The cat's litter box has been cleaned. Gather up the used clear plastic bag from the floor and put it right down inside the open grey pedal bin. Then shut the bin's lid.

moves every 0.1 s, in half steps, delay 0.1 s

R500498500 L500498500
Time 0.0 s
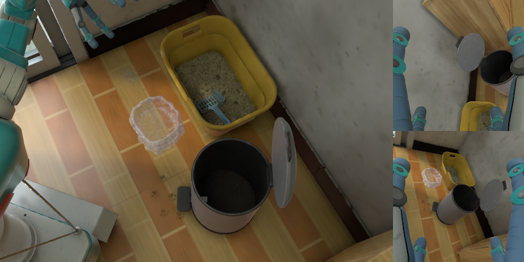C566 R456690239516543589595518475126t500427623i572500623m500572623r428500623e406723169 L459684392578535448446497416126t500573623i573500623m500427623r427500623e387731423

R500504500 L500502500
R500516500e496512488 L500514500e509520496
R500534500e498524480 L500532500e515538495
R503548499501500503500e499538478 L503544499501500503500e514550492
R500552500e497544482 L501552498e510556487
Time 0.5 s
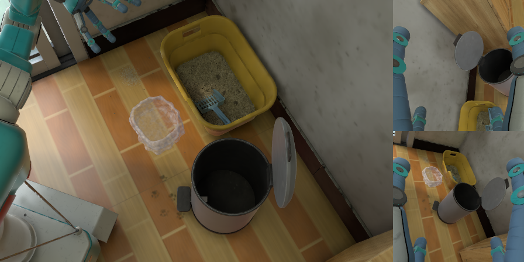C566 R456696239515543589595519475126t500427623i572500623m500572623r428500623e406726167 L460690392578536449446497416126t500573623i573500623m500427623r427500623e388735423

R497548501e498544485 L500550500e508556486
R500542500e502540485 L500542500e506548490
R500534500e506536487 L497534501e506540494
R497534501e506536487 L497536501e504542493
R497534501e506536487 L499536502e504542493
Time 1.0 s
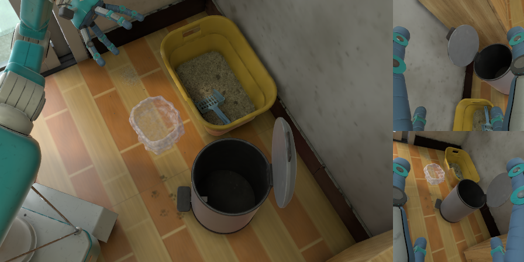C566 R456708238515542589595520475126t500427623i572500623m500572623r428500623e406737163 L460702391578536449446496416126t500573623i573500623m500427623r427500623e390748420

R497534501e504534486 L499534502e504542493
R497530501e505530484 L497532501499500497500e506542494
R497520501499500497500e512524484 L495522501e507534500
R496504502e507508488 Le508518502
hold
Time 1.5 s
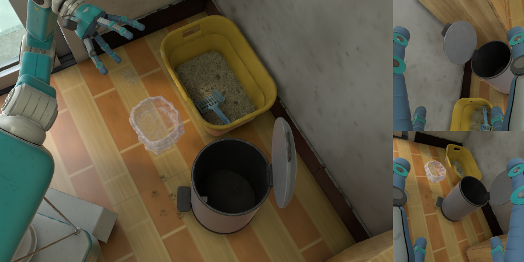C566 R456717239515542589595519475126t500427623i572500623m500572623r428500623e408745159 L459711392578535449446497416126t500573623i573500623m500427623r427500623e392759419

hold
R500502500
hold
E474500
hold
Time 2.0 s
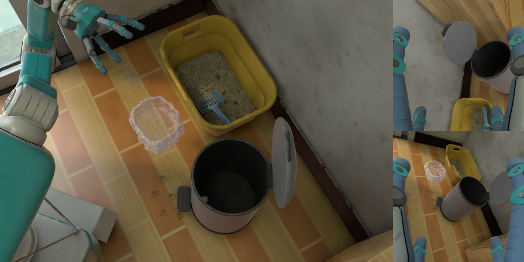C566 R456716239516542589595519475126t500427623i572500623m500572623r428500623e408745158 L459711392578535448446497416126t500573623i573500623m500427623r427500623e392759419

hold
hold
hold
hold
L511516505504498506500t500496500i496500500m500504500r504500500
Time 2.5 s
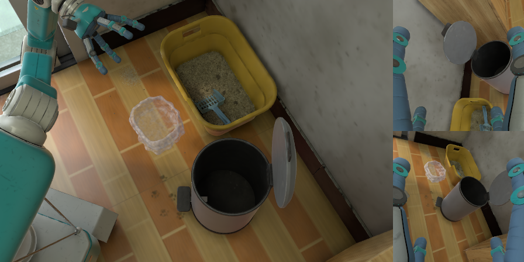C566 R456716239516542589595519475126t500427623i572500623m500572623r428500623e408745158 L459711392578535448446497416126t500573623i573500623m500427623r427500623e392759419

L525538512510496516500t500488500i488500500m500512500r512500500
L538556518515494525500t500488500i488500500m500512500r512500500
L544570519516492530500t500490500i489500500m500511500r511500500
L546582520518490531500t500494500i489500500m500511500r511500500
L544590519521490530500t500495500i490500500m500510500r510500500
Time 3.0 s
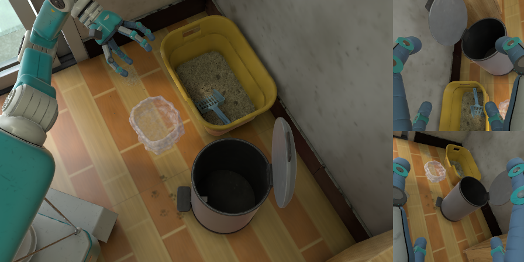C566 R456716239516542589595519475126t500427623i572500623m500572623r428500623e408745158 L467723395573552456450496413106t500560623i560500623m500440623r440500623e392757420

L538594518520490528500t500495500i496500500m500504500r504500500
L531598518521492526500t500494500i497500500m500503500r503500500
L524602519520492523500t500501500i493500500m500507500r507500500
L520602519519492520500t500488500i474500497m500526497r526500497
L512604517519492516500t500497500i500500499m500500499r500500499
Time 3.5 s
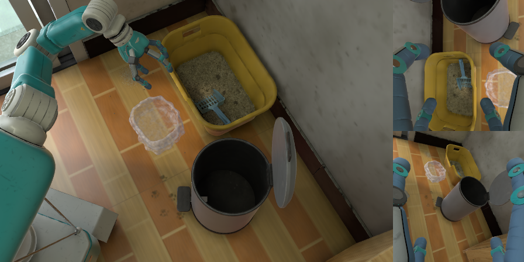C566 R456716239516542589595519475126t500427623i572500623m500572623r428500623e408745158 L477753401558578475459501409087t500553624i548500623m500452623r452500623e391757420

L502604514518492513500i507500500m500493500r493500500
L494604513517492511500
L488604512516494508500e464536460
L478604509518494504500i502500500m500498500r498500500e456538449
L470602507517494502500e447536441
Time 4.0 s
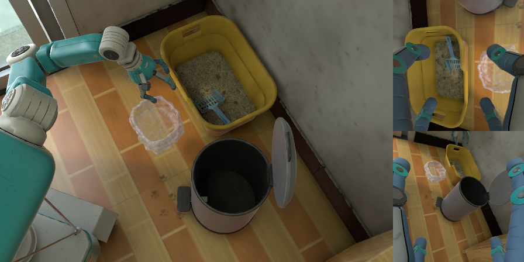C566 R456716239516542589595519475126t500427623i572500623m500572623r428500623e408745158 L477782405550586492464512407085t500549624i549500623m500451623r451500623e385764413

L462598506516496499500e439528434
L457598506514496498500e436524426
L451596505513496495500e434518421
L448596506512498495500e436510422
L444594506510500494500e442502423
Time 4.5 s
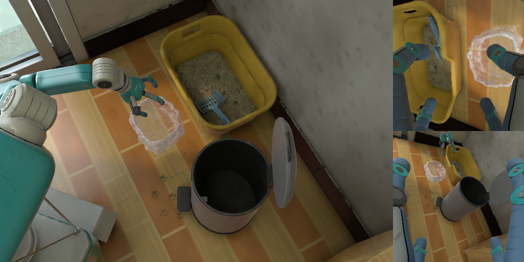C566 R456716239516542589595519475126t500427623i572500623m500572623r428500623e408745158 L467807407552586505468524408086t500549624i549500623m500450623r451500623e369772395

L443592508511500492500e449498426
L441590507511500492500e460496436
L444592506511500492500
L448592506510498494500
L454590502510498494500
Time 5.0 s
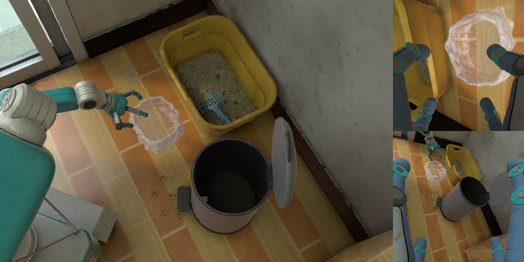C566 R456716239516542589595519475126t500427623i572500623m500572623r428500623e408745158 L452833409557581513470535411086t500549624i549500623m500450623r451500623e356771377

L464582500507498495500
L475574501506498496500
L486558502506498496500
L490542502505498498500
L493522501
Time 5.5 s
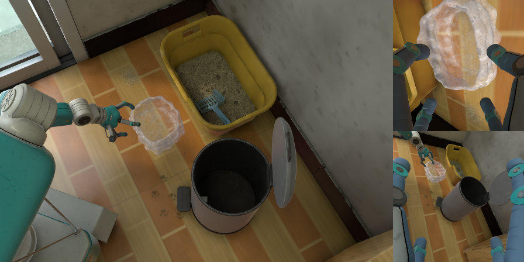C566 R456716239516542589595519475126t500427623i572500623m500572623r428500623e408745158 L444855409560577520474543413086t500549624i549500623m500450623r451500623e357773372

hold
L500498500
hold
hold
hold
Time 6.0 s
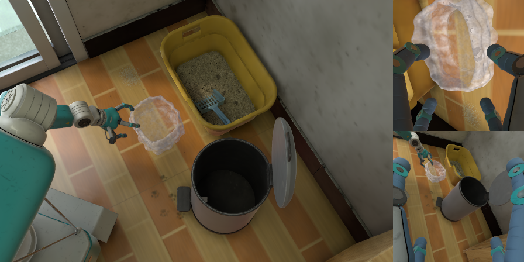C566 R456716239516542589595519475126t500427623i572500623m500572623r428500623e408745158 L443858410560577521474544414086t500549624i549500623m500450623r451500623e358774372

hold
L500496500
hold
L499496502
hold
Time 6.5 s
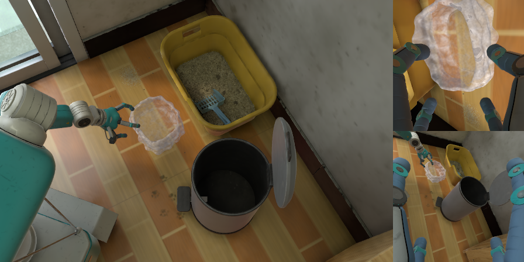C566 R456716239516542589595519475126t500427623i572500623m500572623r428500623e408745158 L443858410560577521474544414086t500549624i549500623m500450623r451500623e358774372

hold
L505522503t500495500i495500500m500505500r505500500
L512546503
L515556505503500499500
L515558505t500496500i495500500m500505500r505500500
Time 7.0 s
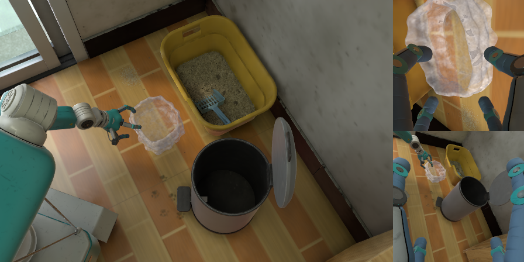C566 R456716239516542589595519475126t500427623i572500623m500572623r428500623e408745158 L445864410560577521474544414078t500545624i546500623m500454623r454500623e361776373

L515558505t500496500i495500500m500505500r505500500
L513556504t500495500i495500500m500505500r505500500
L512552503502498501500t500495500i495500500m500505500r505500500
L511544505t500494500i495500500m500505500r505500500
L509534504t500494500i495500500m500505500r505500500
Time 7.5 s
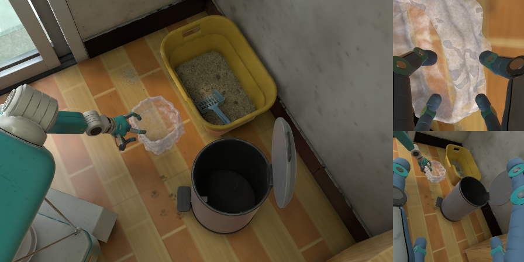C566 R456716239516542589595519475126t500427623i572500623m500572623r428500623e408745158 L449878412560576523475545414066t500540624i540500623m500460623r460500623e372783378

L505524503t500494500i495500500m500505500r505500500
L502512501t500494500i495500500m500505500r505500500
Lt500494500i494500500m500506500r506500500
Lt500494500i494500500m500506500r506500500
Lt500494500i494500500m500506500r506500500
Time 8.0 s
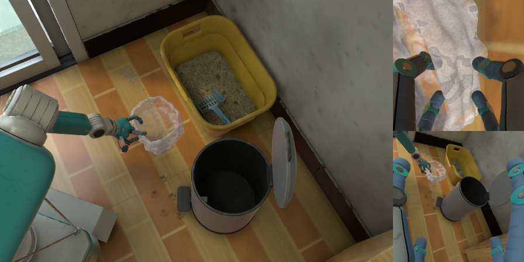C566 R456716239516542589595519475126t500427623i572500623m500572623r428500623e408745158 L450884412560576523475545414048t500529624i532500623m500468623r468500623e378785380

Lt500494500i494500500m500506500r506500500
Lt500494500i494500500m500506500r506500500
Lt500494500i494500500m500506500r506500500
Lt500494500i494500500m500506500r506500500
Lt500494500i494500500m500506500r506500500
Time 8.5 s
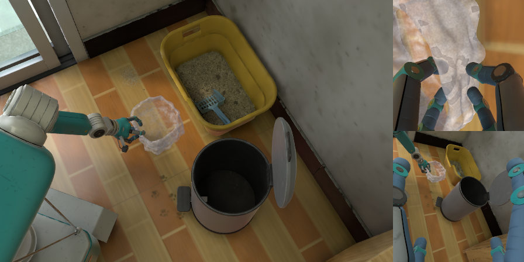C566 R456716239516542589595519475126t500427623i572500623m500572623r428500623e408745158 L450884412560577523475545414030t500520624i523500624m500477624r477500624e378785380

Lt500494500i494500500m500506500r506500500
Lt500494500i494500500m500506500r506500500
Lt500494499i494500499m500506499r506500499
Lt500494499i494500499m500506499r506500499
Lt500494500i494500500m500506500r506500500
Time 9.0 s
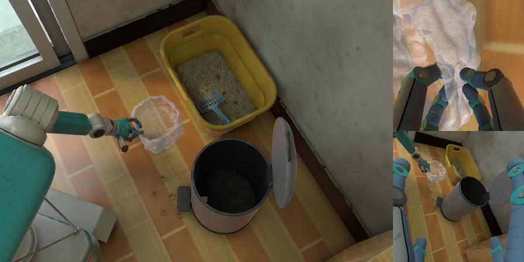C566 R456716239516542589595519475126t500427623i572500623m500572623r428500623e408745158 L450884412560577523475545414014t500512624i516500623m500484623r484500623e378785380

Lt500495500i495500500m500505500r505500500
Lt500495500i495500500m500505500r505500500
Lt500494500i494500500m500506500r506500500
Lt500493499i493500499m500506500r506500500
Lt500495498i492500498m500507499r507500499
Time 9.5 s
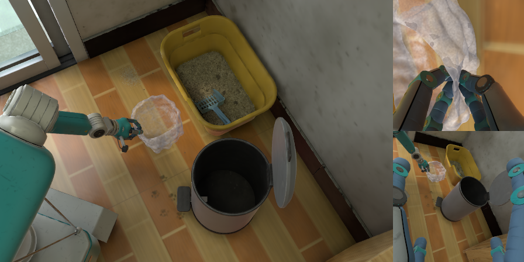C566 R456716239516542589595519475126t500427623i572500623m500572623r428500623e408745158 L450884412560577523475545414002t500506625i511500625m500491624r490500625e378785380

L502488501t500497497i492500499m500509500r510500500
L502468501498504499500i495500497r511500499
L504444500494506499500t500489495i486500493m500514492r517500493
L508422502492508498500t500476485i469500477m500532474r532500473
L518406500490508497500t500467474i458500459m500543454r543500453e455462518
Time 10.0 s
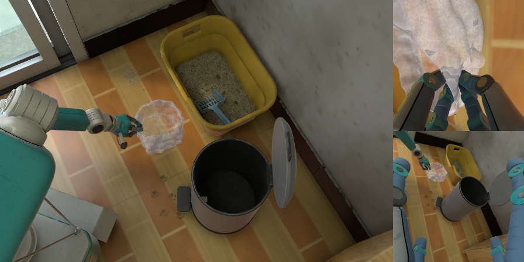C566 R456716239516542589595519475126t500427623i572500623m500572623r428500623e408745158 L451876412561577519473543414001t500505625i510500626m500491627r491500628e374783381

L530398499490510497500t500466468i455500450m500545447r545500445e464466520
L539396497493510496500m500545448r544500448e476472522
L545398495493508496500m500545450r543500450e485476522
L552396494495508496500t500468470i456500452
R498498499 L552402490497508496500
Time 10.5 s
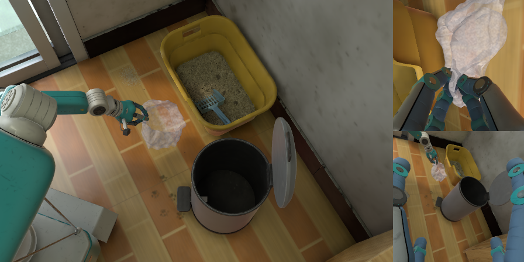C566 R456716239516542589595519475126t500427623i572500623m500572623r428500623e408745158 L460850411564577508466537413000t500502623i509500625m500491626r494500625e365774386

L555402487497506496500
L557400483
L556404481499502497500
L556406481e531512518
L557406479501502498500e540514522
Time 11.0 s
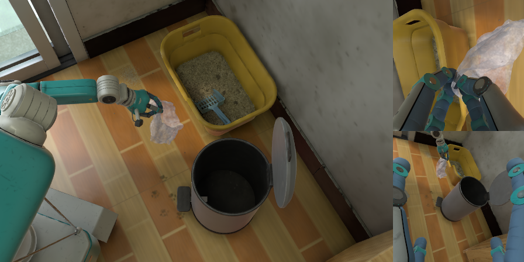C566 R456716239516542589595519475126t500427623i572500623m500572623r428500623e408745158 L475824407565576504463537414000t500501623i509500625m500491626r494500625e368773391

L557408474t500469471e551514527
L558408473500500500500e562512532
L559408471e573510538
L557408470499502502500e581506539
L554408466e591504538
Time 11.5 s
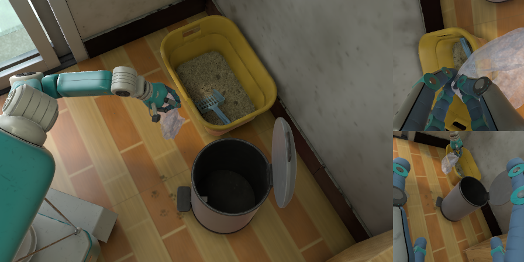C566 R456716239516542589595519475126t500427623i572500623m500572623r428500623e408745158 L490800400565576504462537415000t500501623i509500625m500491626r494500625e383776399

L555406465
L555410460497500501500
L553412455495502502500
L550418448494502504500e618482518
L550420442494504504500e620466518
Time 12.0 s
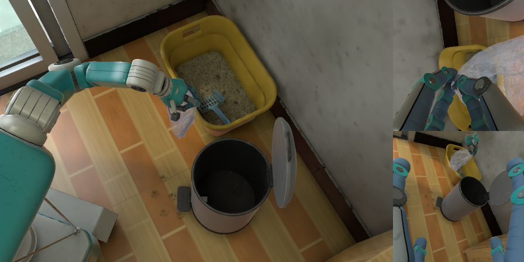C566 R456716239516542589595519475126t500427623i572500623m500572623r428500623e408745158 L504777388563577501460534415000t500501623i509500625m500491626r494500625e410775409

L551426436492504503500e612446526
L550436429491506505500e605428527
L551448423489508504500e599438506
L551460418487508505500
L551474414484508506500
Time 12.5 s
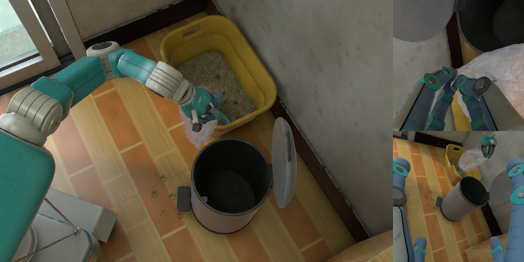C566 R456716239516542589595519475126t500427623i572500623m500572623r428500623e408745158 L518760369560579492455526415000t500501622i509500625m500491626r494500625e440761414

L546484415485510504500
L539490424488510503500e559500457
L533496436489508504500
L526498451490506502500
L517498466493504501500
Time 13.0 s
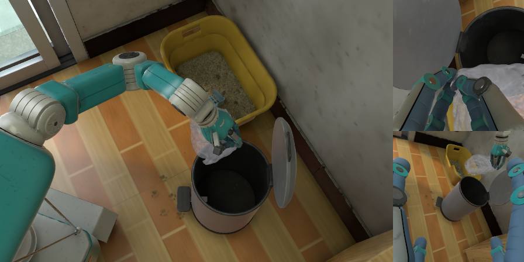C566 R456716239516542589595519475126t500427623i572500623m500572623r428500623e408745158 L528757350556580480448514416000t500500622i509500625m500491626r494500625e459758404

hold
hold
hold
hold
hold
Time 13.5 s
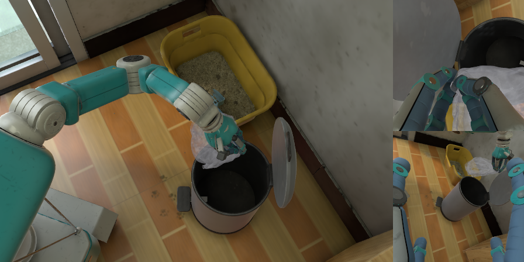C566 R456716239516542589595519475126t500427623i572500623m500572623r428500623e408745158 L531757346555580476447512416000t500500622i509500625m500491626r494500625e461758401

hold
L497496501
hold
hold
hold
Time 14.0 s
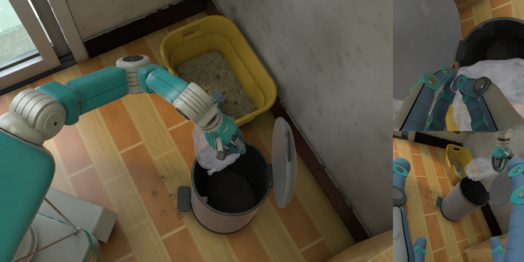C566 R456716239516542589595519475126t500427623i572500623m500572623r428500623e408745158 L530757346555580476447512416000t500500622i510500625m500491626r494500625e461758402

hold
hold
hold
hold
hold
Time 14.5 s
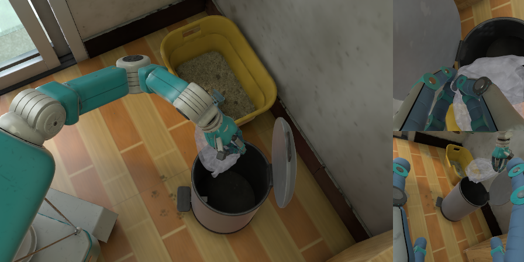C566 R456716239516542589595519475126t500427623i572500623m500572623r428500623e408745158 L530757346555580476447512416000t500500622i510500625m500491626r494500625e461758402

hold
hold
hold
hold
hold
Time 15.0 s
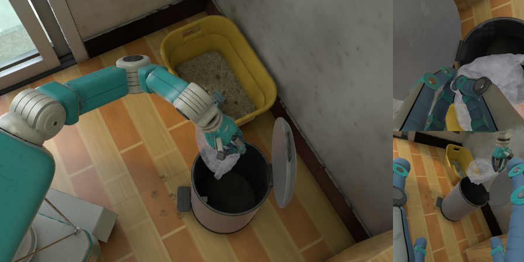C566 R456716239516542589595519475126t500427623i572500623m500572623r428500623e408745158 L530757346555580476447512416000t500500622i510500625m500491626r494500625e461758402

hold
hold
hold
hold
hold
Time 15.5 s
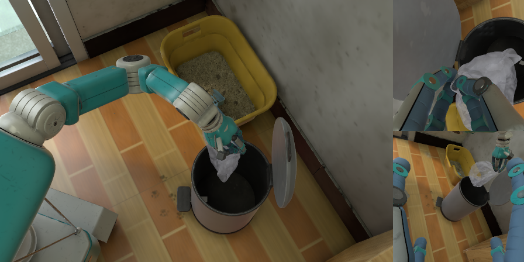C566 R456716239516542589595519475126t500427623i572500623m500572623r428500623e408745158 L530757346555580476447512416000t500500622i510500625m500491626r494500625e461758402

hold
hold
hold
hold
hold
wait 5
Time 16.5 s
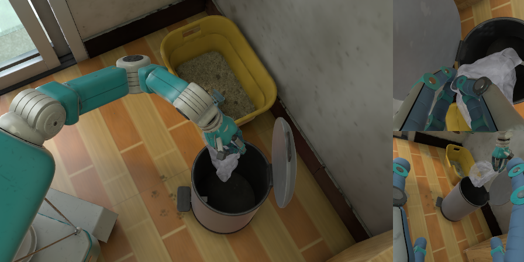C566 R456716239516542589595519475126t500427623i572500623m500572623r428500623e408745158 L530757346555580476447512416000t500500622i510500625m500491626r494500625e461758402

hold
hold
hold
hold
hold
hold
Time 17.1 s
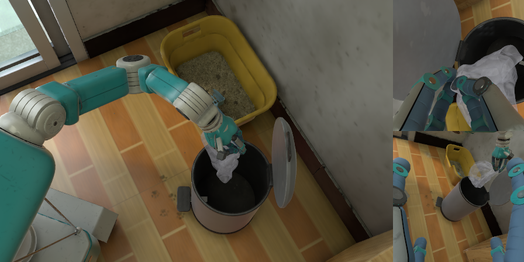C566 R456716239516542589595519475126t500427623i572500623m500572623r428500623e408745158 L530757346555580476447512416000t500500622i510500625m500491626r494500625e461758402

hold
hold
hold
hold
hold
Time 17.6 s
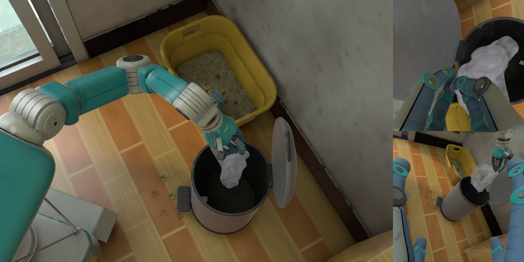C566 R456716239516542589595519475126t500427623i572500623m500572623r428500623e408745158 L530757346555580476447512416000t500500622i510500625m500491626r494500625e461758402

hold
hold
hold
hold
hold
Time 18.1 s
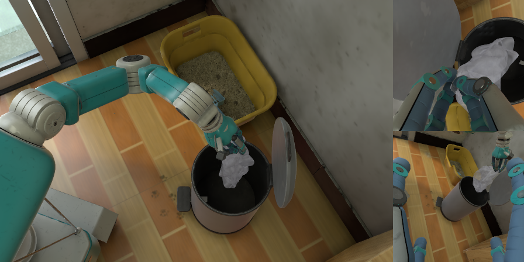C566 R456716239516542589595519475126t500427623i572500623m500572623r428500623e408745158 L530757346555580476447512416000t500500622i509500625m500491626r494500625e461758402

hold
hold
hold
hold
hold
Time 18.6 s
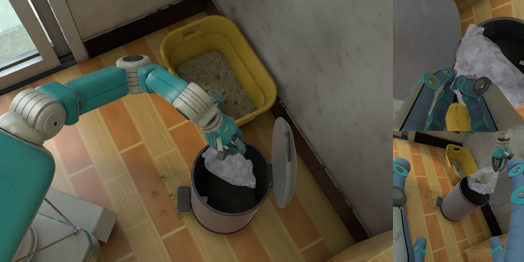C566 R456716239516542589595519475126t500427623i572500623m500572623r428500623e408745158 L530757346555580476447512416000t500500622i509500625m500491626r494500625e461758402

Lt500470472
hold
hold
hold
hold
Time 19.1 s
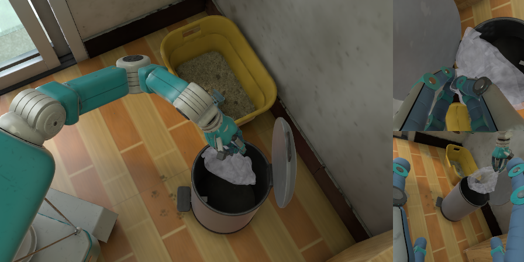C566 R456716239516542589595519475126t500427623i572500623m500572623r428500623e408745158 L530757346555580476447512416000t500500622i509500625m500491626r493500625e461758402

Lm500546449
hold
hold
hold
Li455500451
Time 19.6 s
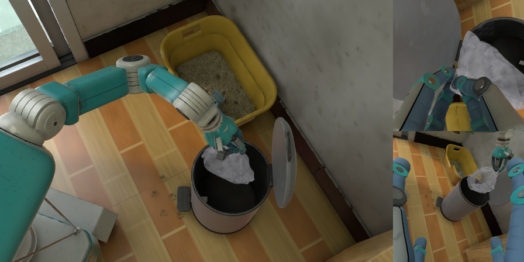C566 R456716239516542589595519475126t500427623i572500623m500572623r428500623e408745158 L530757346555580476447512416000t500500622i510500625m500491626r493500625e461758402

hold
hold
hold
hold
hold
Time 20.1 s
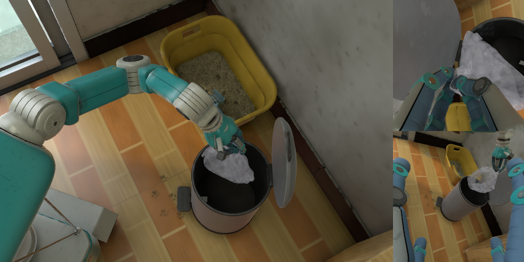C566 R456716239516542589595519475126t500427623i572500623m500572623r428500623e408745158 L530757346555580476447512416000t500500622i510500625m500490626r493500625e461758401

hold
hold
hold
hold
hold
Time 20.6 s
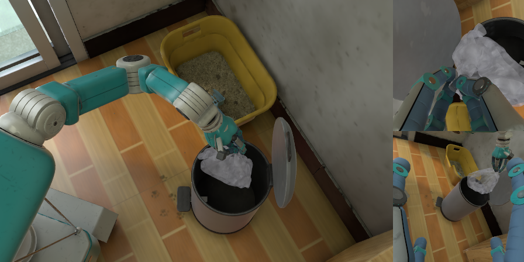C566 R456716239516542589595519475126t500427623i572500623m500572623r428500623e408745158 L530757346555580476447512416000t500500622i510500625m500490626r493500625e461758402

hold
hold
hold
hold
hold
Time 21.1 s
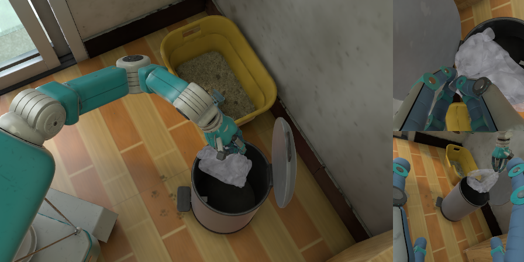C566 R456716239516542589595519475126t500427623i572500623m500572623r428500623e408745158 L530757346555580476447512416000t500500622i510500625m500490626r493500625e461758402

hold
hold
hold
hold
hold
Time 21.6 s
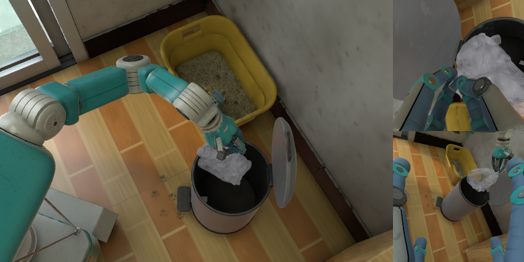C566 R456716239516542589595519475126t500427623i572500623m500572623r428500623e408745158 L530757346555580476447512416000t500500622i510500625m500490626r493500625e461758402

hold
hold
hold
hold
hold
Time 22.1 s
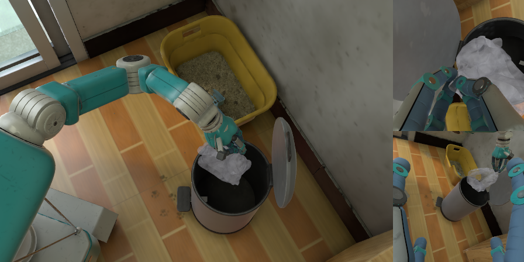C566 R456716239516542589595519475126t500427623i572500623m500572623r428500623e408745158 L530757346555580476447511416000t500499622i510500625m500490626r493500625e461758401

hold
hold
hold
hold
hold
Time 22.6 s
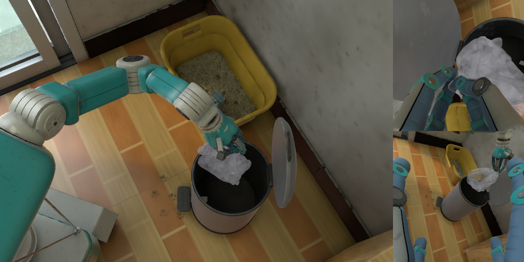C566 R456716239516542589595519475126t500427623i572500623m500572623r428500623e408745158 L530757346555580476447511416000t500499622i510500626m500490626r493500625e461758401

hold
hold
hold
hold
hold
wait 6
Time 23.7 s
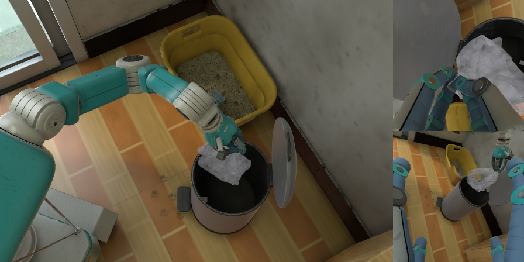C566 R456716239516542589595519475126t500427623i572500623m500572623r428500623e408745158 L530757346555580476447512416000t500499622i510500626m500490626r493500625e461758402

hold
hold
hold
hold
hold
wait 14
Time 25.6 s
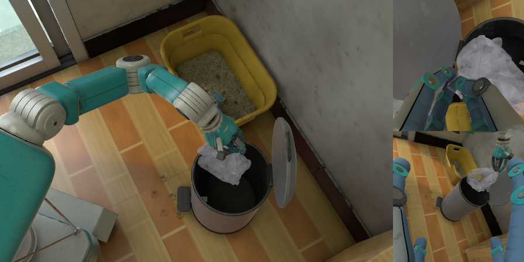C566 R456716239516542589595519475126t500427623i572500623m500572623r428500623e408745158 L530757346555580476447512416000t500499621i510500626m500490626r493500626e461758402

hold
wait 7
L504520491498500504500
L511546481498500508500
L515578474498502513500e499530475
L515606469498504517500t500473474e494540471
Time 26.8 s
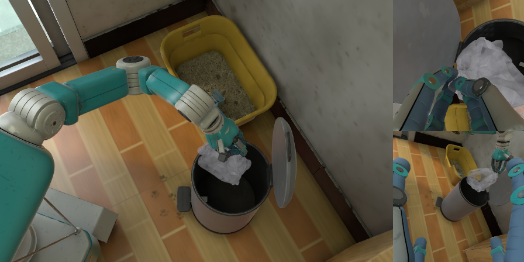C566 R455716239516542589595518475126t500427623i572500623m500572623r428500623e408744158 L532759345555580476447511416000t500498621i510500625m500489626r493500626e462758401

L504504502500500500500
L508476511500498496500t500474476e505490504
hold
Lm500548447
hold
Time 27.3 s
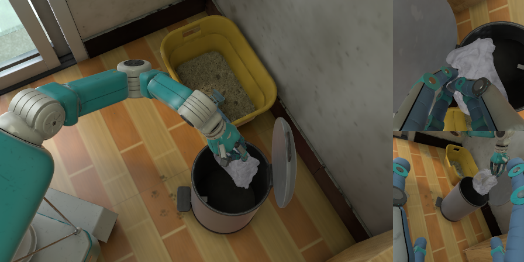C566 R455716239516542589595519475126t500427623i572500623m500572623r428500623e408744158 L532763343553581475446509416000t500497620i510500626m500488627r493500626e462760399

hold
hold
hold
hold
hold
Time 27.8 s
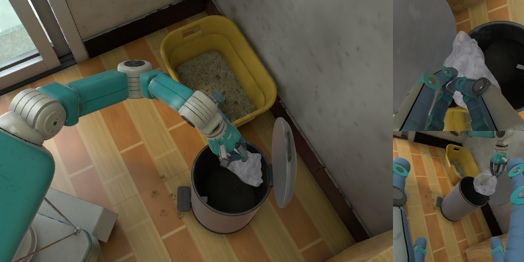C566 R456716239516542589595519475126t500427623i572500623m500572623r428500623e408744158 L532763343553581475446509416000t500497620i510500626m500488627r493500626e461760399

L499522497500500504500t500476478i456500455m500547452r542500454
L502552496502500510500t500479483i460500464m500543461r538500463
L504580495503500512500t500482486i463500469m500540467r535500469
L504592495505500513500t500484489i466500473m500537471r533500473e485530486
L504600497504500515500t500486490i468500476m500535474r531500476e485532481
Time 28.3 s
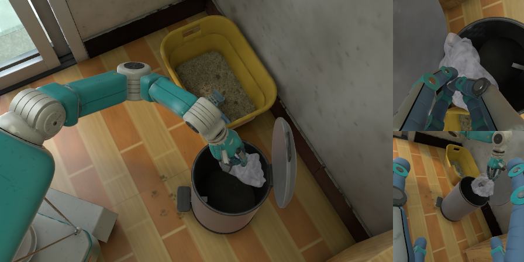C566 R456716239516542589595519475126t500427623i572500623m500572623r428500623e408744158 L533773342548584476446506416000t500497620i510500626m500488627r492500626e460763398

L501604498504500515500t500486491i469500478m500534476r530500478e486530482
L500604500506500516500t500487492i470500479m500533477r530500479e489526481
L501600498506498514500i470500480m500533479r530500480e493524479
L501592498505498513500m500534480r530500481e493522477
L498588499503500512500t500488492i471500480r530500482e495522478
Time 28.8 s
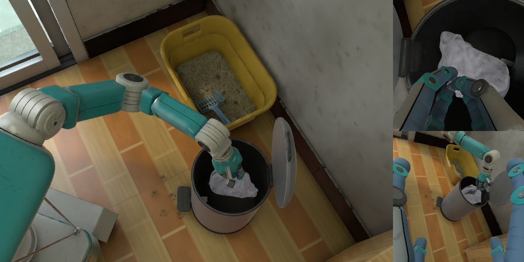C566 R456716239516542589595519475126t500427623i572500623m500572623r428500623e408744158 L533802342535591480446502416000t500497621i511500626m500488627r492500626e457770393

L499584502504498511500i471500481m500534481e496518476
L499586502505498512500r530500482e500518473
L499584502506498510500e502516472
L498586504506498510500t500488492e503516470
L499580506505498509500e505512467
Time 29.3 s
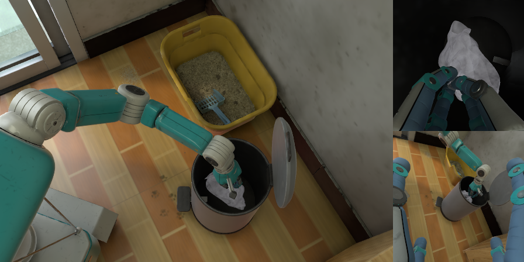C566 R456716239516542589595519475126t500427623i572500623m500572623r428500623e408745158 L533827342524596484447500415000t500497622i511500627m500488629r492500628e457775386

L498580508505498509500e509512464
L497574505505498509500
L497566505505498507500
L499550506506498505500
L497536505505498504500
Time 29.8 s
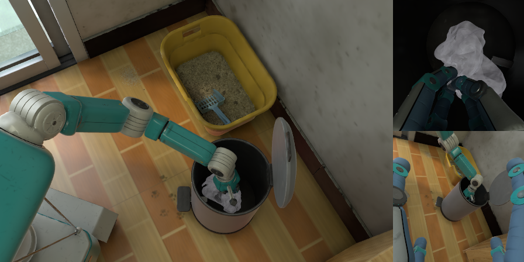C566 R456716239516542589595519475126t500427623i572500623m500572623r428500623e408744158 L533848343516598489448499414000t500497622i511500627m500488629r492500628e459778377

L498516504r530500482
hold
L500498500
hold
hold
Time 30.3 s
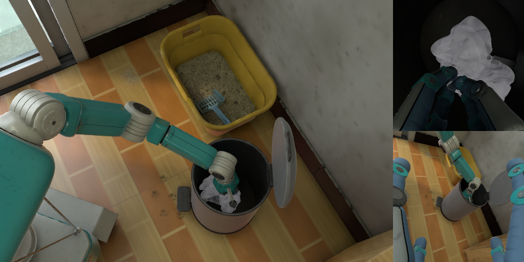C566 R456716239516542589595519475126t500427623i572500623m500572623r428500623e408744158 L533853344514599491449500414000t500497622i511500627m500488629r492500628e460778374

hold
hold
hold
L500496500
hold
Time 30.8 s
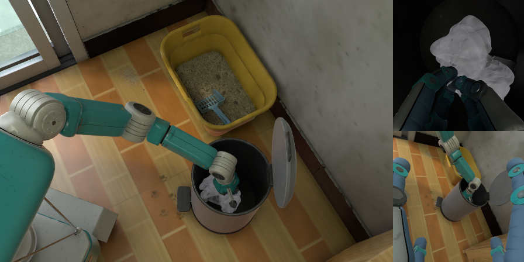C566 R456716239516542589595519475126t500427623i572500623m500572623r428500623e408744158 L533853344514599491449500414000t500497622i511500627m500488629r492500628e460778374

hold
Lt500493495i477500485m500528484r524500485
Lt500514502i500500496m500504495r500500496
Lt500537504i528500498m500476497r472500498
Lt500549502i537500497m500463495r462500497
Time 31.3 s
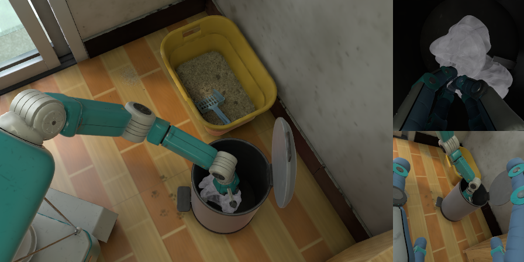C566 R456716239516542589595519475126t500427623i572500623m500572623r428500623e408744158 L533853344514599491449500414000t500498622i511500626m500488629r492500628e460778374

Lt500540499i535500498m500463496r464500497
Li520500498m500478497
Lt500507499i508500499
Lt500501500
hold
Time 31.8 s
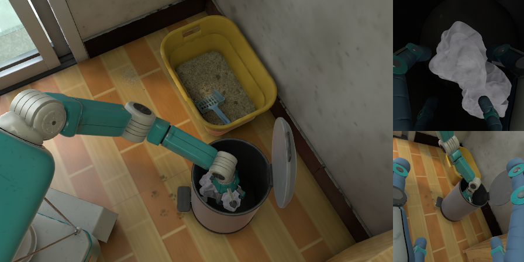C566 R456716239516542589595519475126t500427623i572500623m500572623r428500623e408744158 L533853344514599491449500414083t500549623i548500623m500453623r453500624e461778374

hold
hold
hold
hold
hold
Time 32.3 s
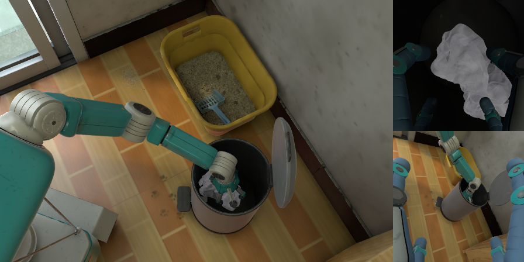C566 R456716239516542589595519475126t500427623i572500623m500572623r428500623e408744158 L533853344514599491449500414083t500548623i549500623m500452623r452500623e460778374

hold
hold
hold
hold
L502482501498502499500
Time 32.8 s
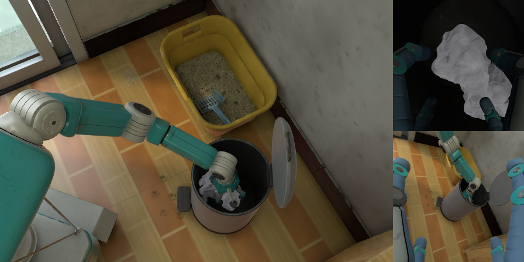C566 R456716239516542589595519475126t500427623i572500623m500572623r428500623e408744158 L533853344514599491449500414083t500548623i549500623m500452623r452500623e460778374

L504456500495504497500
L508428502489504495500e490492535
L511408505486506493500e491488542
L511394505486506493500e494482544
L512390503486508493500e500478542
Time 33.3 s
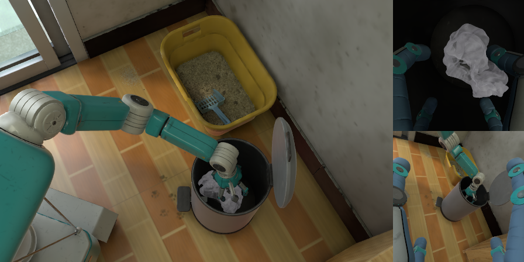C566 R456716239516542589595519475126t500427623i572500623m500572623r428500623e408744158 L534840344517597484446496416083t500548623i549500623m500452623r452500623e459776381

L510390503486508493500e502476537
L510390503486506493500e506474534
L508388502486506493500e508472529
L508390502487506494500e511472523
L506388501489506495500e515472519
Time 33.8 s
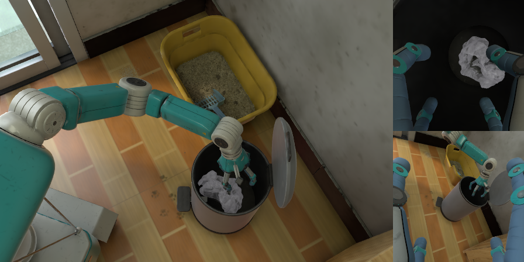C566 R456716239515542589595519475126t500427623i572500623m500572623r428500623e408744158 L537813345522593471441490420083t500548623i549500623m500452623r452500623e459769391

L507388499489506495500e519470516
L507388499489506495500e521468512
L505388498489504495500e522466509
L506388496489504495500e524464505
L506388496490504493500e528462502
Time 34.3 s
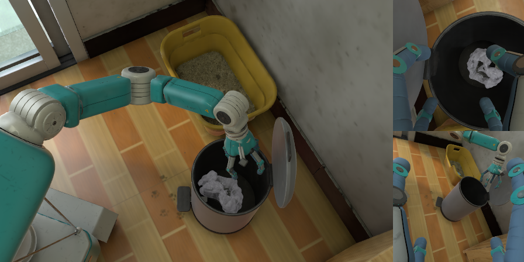C566 R456716239516542589595519475126t500427623i572500623m500572623r428500623e408744158 L539781344525588460435485425083t500548623i549500623m500452623r452500623e464761395

L506388496492504494500e530460499
L507390495492502494500e531458495
L512390495492502494500e534454490
L514390494491502496500e536446491
L524394492489502495500e532434498
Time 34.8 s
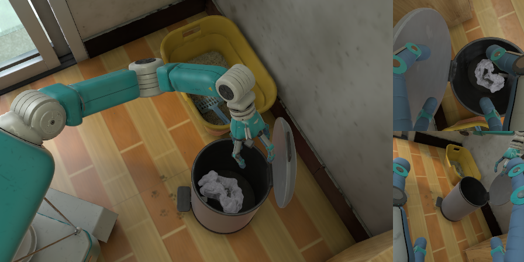C566 R456716239516542589595519475126t500427623i572500623m500572623r428500623e408744158 L541751343529583452432483429083t500548623i549500623m500452623r452500623e472750395

L537402492488500492500e533434492
L550422493488500492500
L561450494489500495500
L562476497491498496500
L554488499493498496500
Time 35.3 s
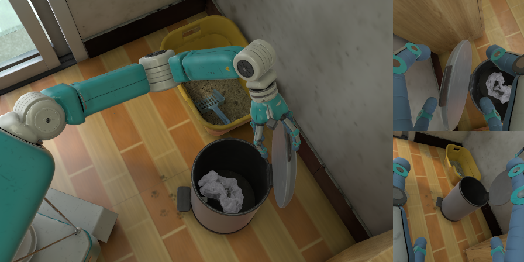C566 R456716239516542589595519475126t500427623i572500623m500572623r428500623e408745158 L552729341533576444430479431083t500548623i549500623m500452623r452500623e482734390

L536496500495498497500
L515496501
hold
hold
hold
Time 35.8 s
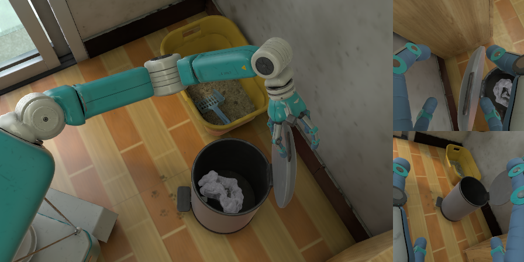C566 R456716239516542589595519475126t500427623i572500623m500572623r428500623e408744158 L560728340534573441431477431083t500548623i549500623m500452623r452500623e485731386

hold
L496524500t500496500i496500500m500504500r504500500
L496550500t500489500i489500500m500511500r511500500
L498568499500502500500t500491499i486500499m500514499r514500499e484546506
L492566498499502497500t500498500i498500500m500502500r502500500e481550506
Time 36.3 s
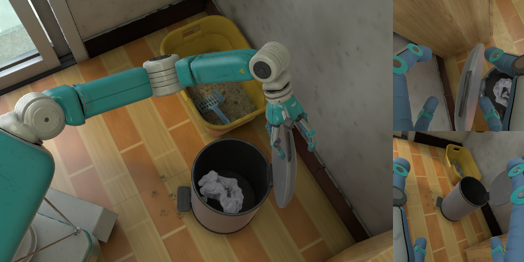C566 R456716239516542589595519475126t500427623i572500623m500572623r428500623e408744158 L560734340535573441431477431075t500544623i545500623m500455623r455500623e483735387

L462554500501508489500t500496499i494500499m500506499r506500499e462558528
L428536501502514481500t500483496i478500494m500522494r522500494e442562550
L406526501502518477500t500498500i499500500m500501500r501500500e429562559
L397526501503518475500e422560555
L395532500505518476500m500488503e417558546
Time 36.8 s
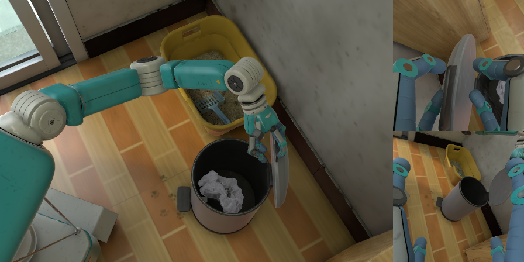C566 R456716239515542589595519475126t500427623i572500623m500572623r428500623e408745158 L547747340538570439423488437044t500530621i527500621m500472621r473500621e471750396

L398542499507518477500m500491502e413556538
L405554498510516476500m500494501e409556531
L411562499510516476500e404554524
L420570499511514477500m500499500e401552516
L425576499513512477500m500501499e395546509
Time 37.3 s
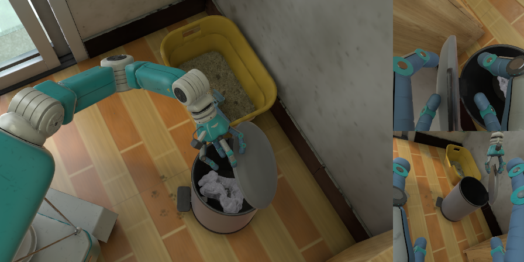C566 R456716239515542589595519475126t500427623i572500623m500572623r428500623e408745158 L522760340545564438414511450065t500537623i537500623m500459624r463500623e447766406

L432582498514512476500m500503499e394542502
L441586498514512476500e394536498
L450588498516508477500m500502500e400530491
L456584499516506477500e409522487
L463576498515506478500e418518485
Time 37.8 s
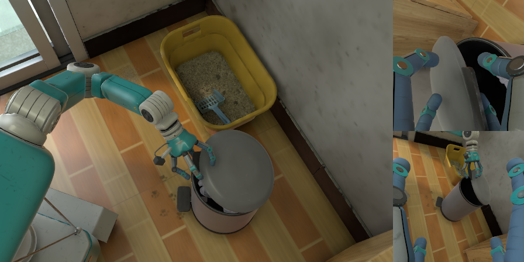C566 R456716239515542589595519475126t500427623i572500623m500572623r428500623e408744158 L505783340553562442415537461063t500537623i538500623m500461623r462500623e418776407

L470568499511504481500e431514482
L474556498510502485500
L478546500508502488500
L482536500507502490500
L487528500506500492500
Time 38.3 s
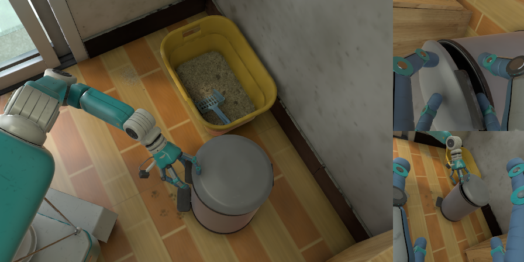C566 R456716239515542589595519475126t500427623i572500623m500572623r428500623e408745158 L497801340561558446422554469062t500537623i538500623m500462623r462500623e401779403

L492516498504500495500
hold
hold
hold
L475494501t500509500i509500500m500492500r491500500
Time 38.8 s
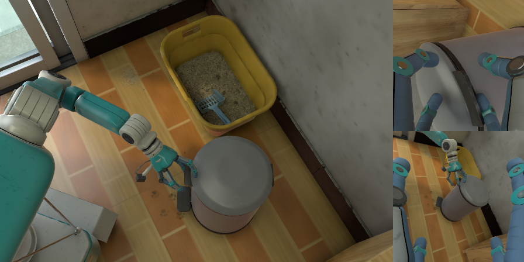C566 R456716239516542589595519475126t500427623i572500623m500572623r428500623e408744158 L496806340563557448424558471062t500537623i538500623m500462623r462500623e398780401

L450492502t500517500i517500500m500483500r480500500
L432488507t500517500i518500500m500483500r478500499
L435484515498500499500t500511500i512500500r488500500e429466508
L461468543497500496500r497500500
L494452571495500496500
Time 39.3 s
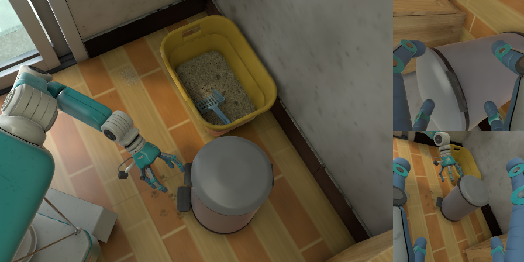C566 R456716239516542589595519475126t500427623i572500623m500572623r428500623e408744158 L483804341564557448424558471096t500555623i555500623m500446623r442500623e385775403

L520440579495500497500
L532432571496498498500r501500500
L537426560499496502500
L539424548
L535428537501496503500e533464529
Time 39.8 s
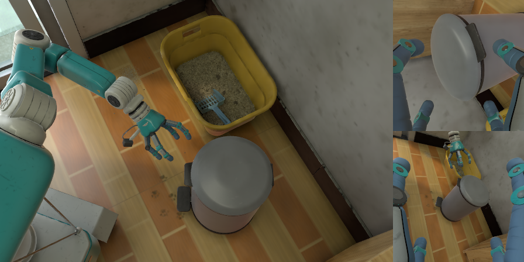C566 R456716239516542589595519475126t500427623i572500623m500572623r428500623e408744158 L489786361565555447425558468099t500557623i557500623m500444623r443500623e388756420

L529438527500496504500e530474521
L523450520501498503500e526480515
L519462516501498503500
L511476510
hold
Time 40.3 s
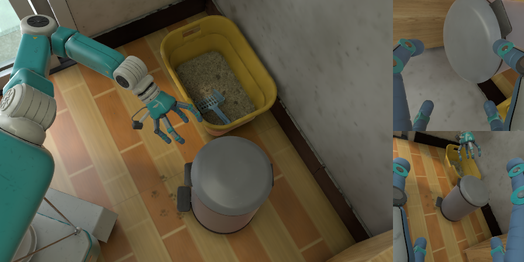C566 R455716239516542589595519475126t500427623i572500623m500572623r428500623e407744158 L495773367564557449424556467099t500557623i557500623m500444623r443500623e396748426

hold
hold
hold
L497498501
hold
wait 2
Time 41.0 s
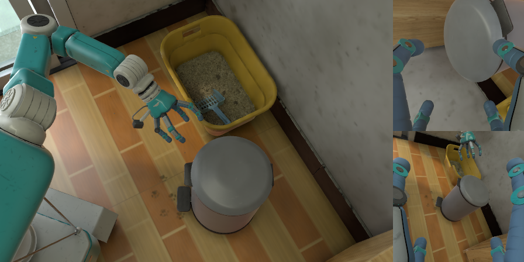C566 R456716239516542589595519475126t500427623i572500623m500572623r428500623e407744158 L496773367564557449424556466099t500557623i557500623m500444623r443500623e396747426

hold
hold
hold
hold
hold
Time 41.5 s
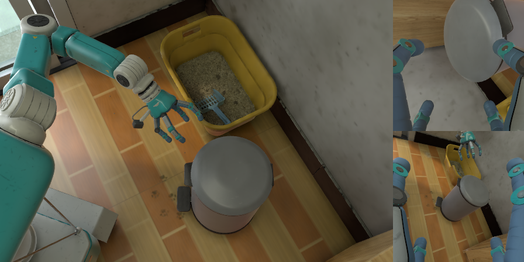C566 R456716239516542589595519475126t500427623i572500623m500572623r428500623e407744158 L496773367564557449424556466099t500557623i557500623m500444623r443500623e396747426

hold
hold
hold
hold
hold
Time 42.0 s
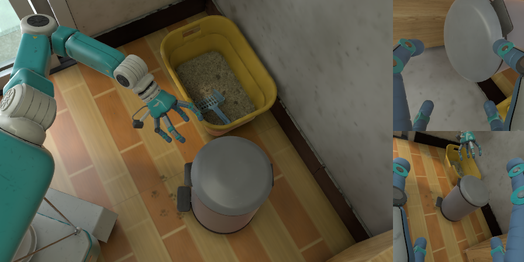C566 R456716239516542589595519475126t500427623i572500623m500572623r428500623e407744158 L496773367564557449424556466099t500557623i557500623m500444623r443500623e396747426

done
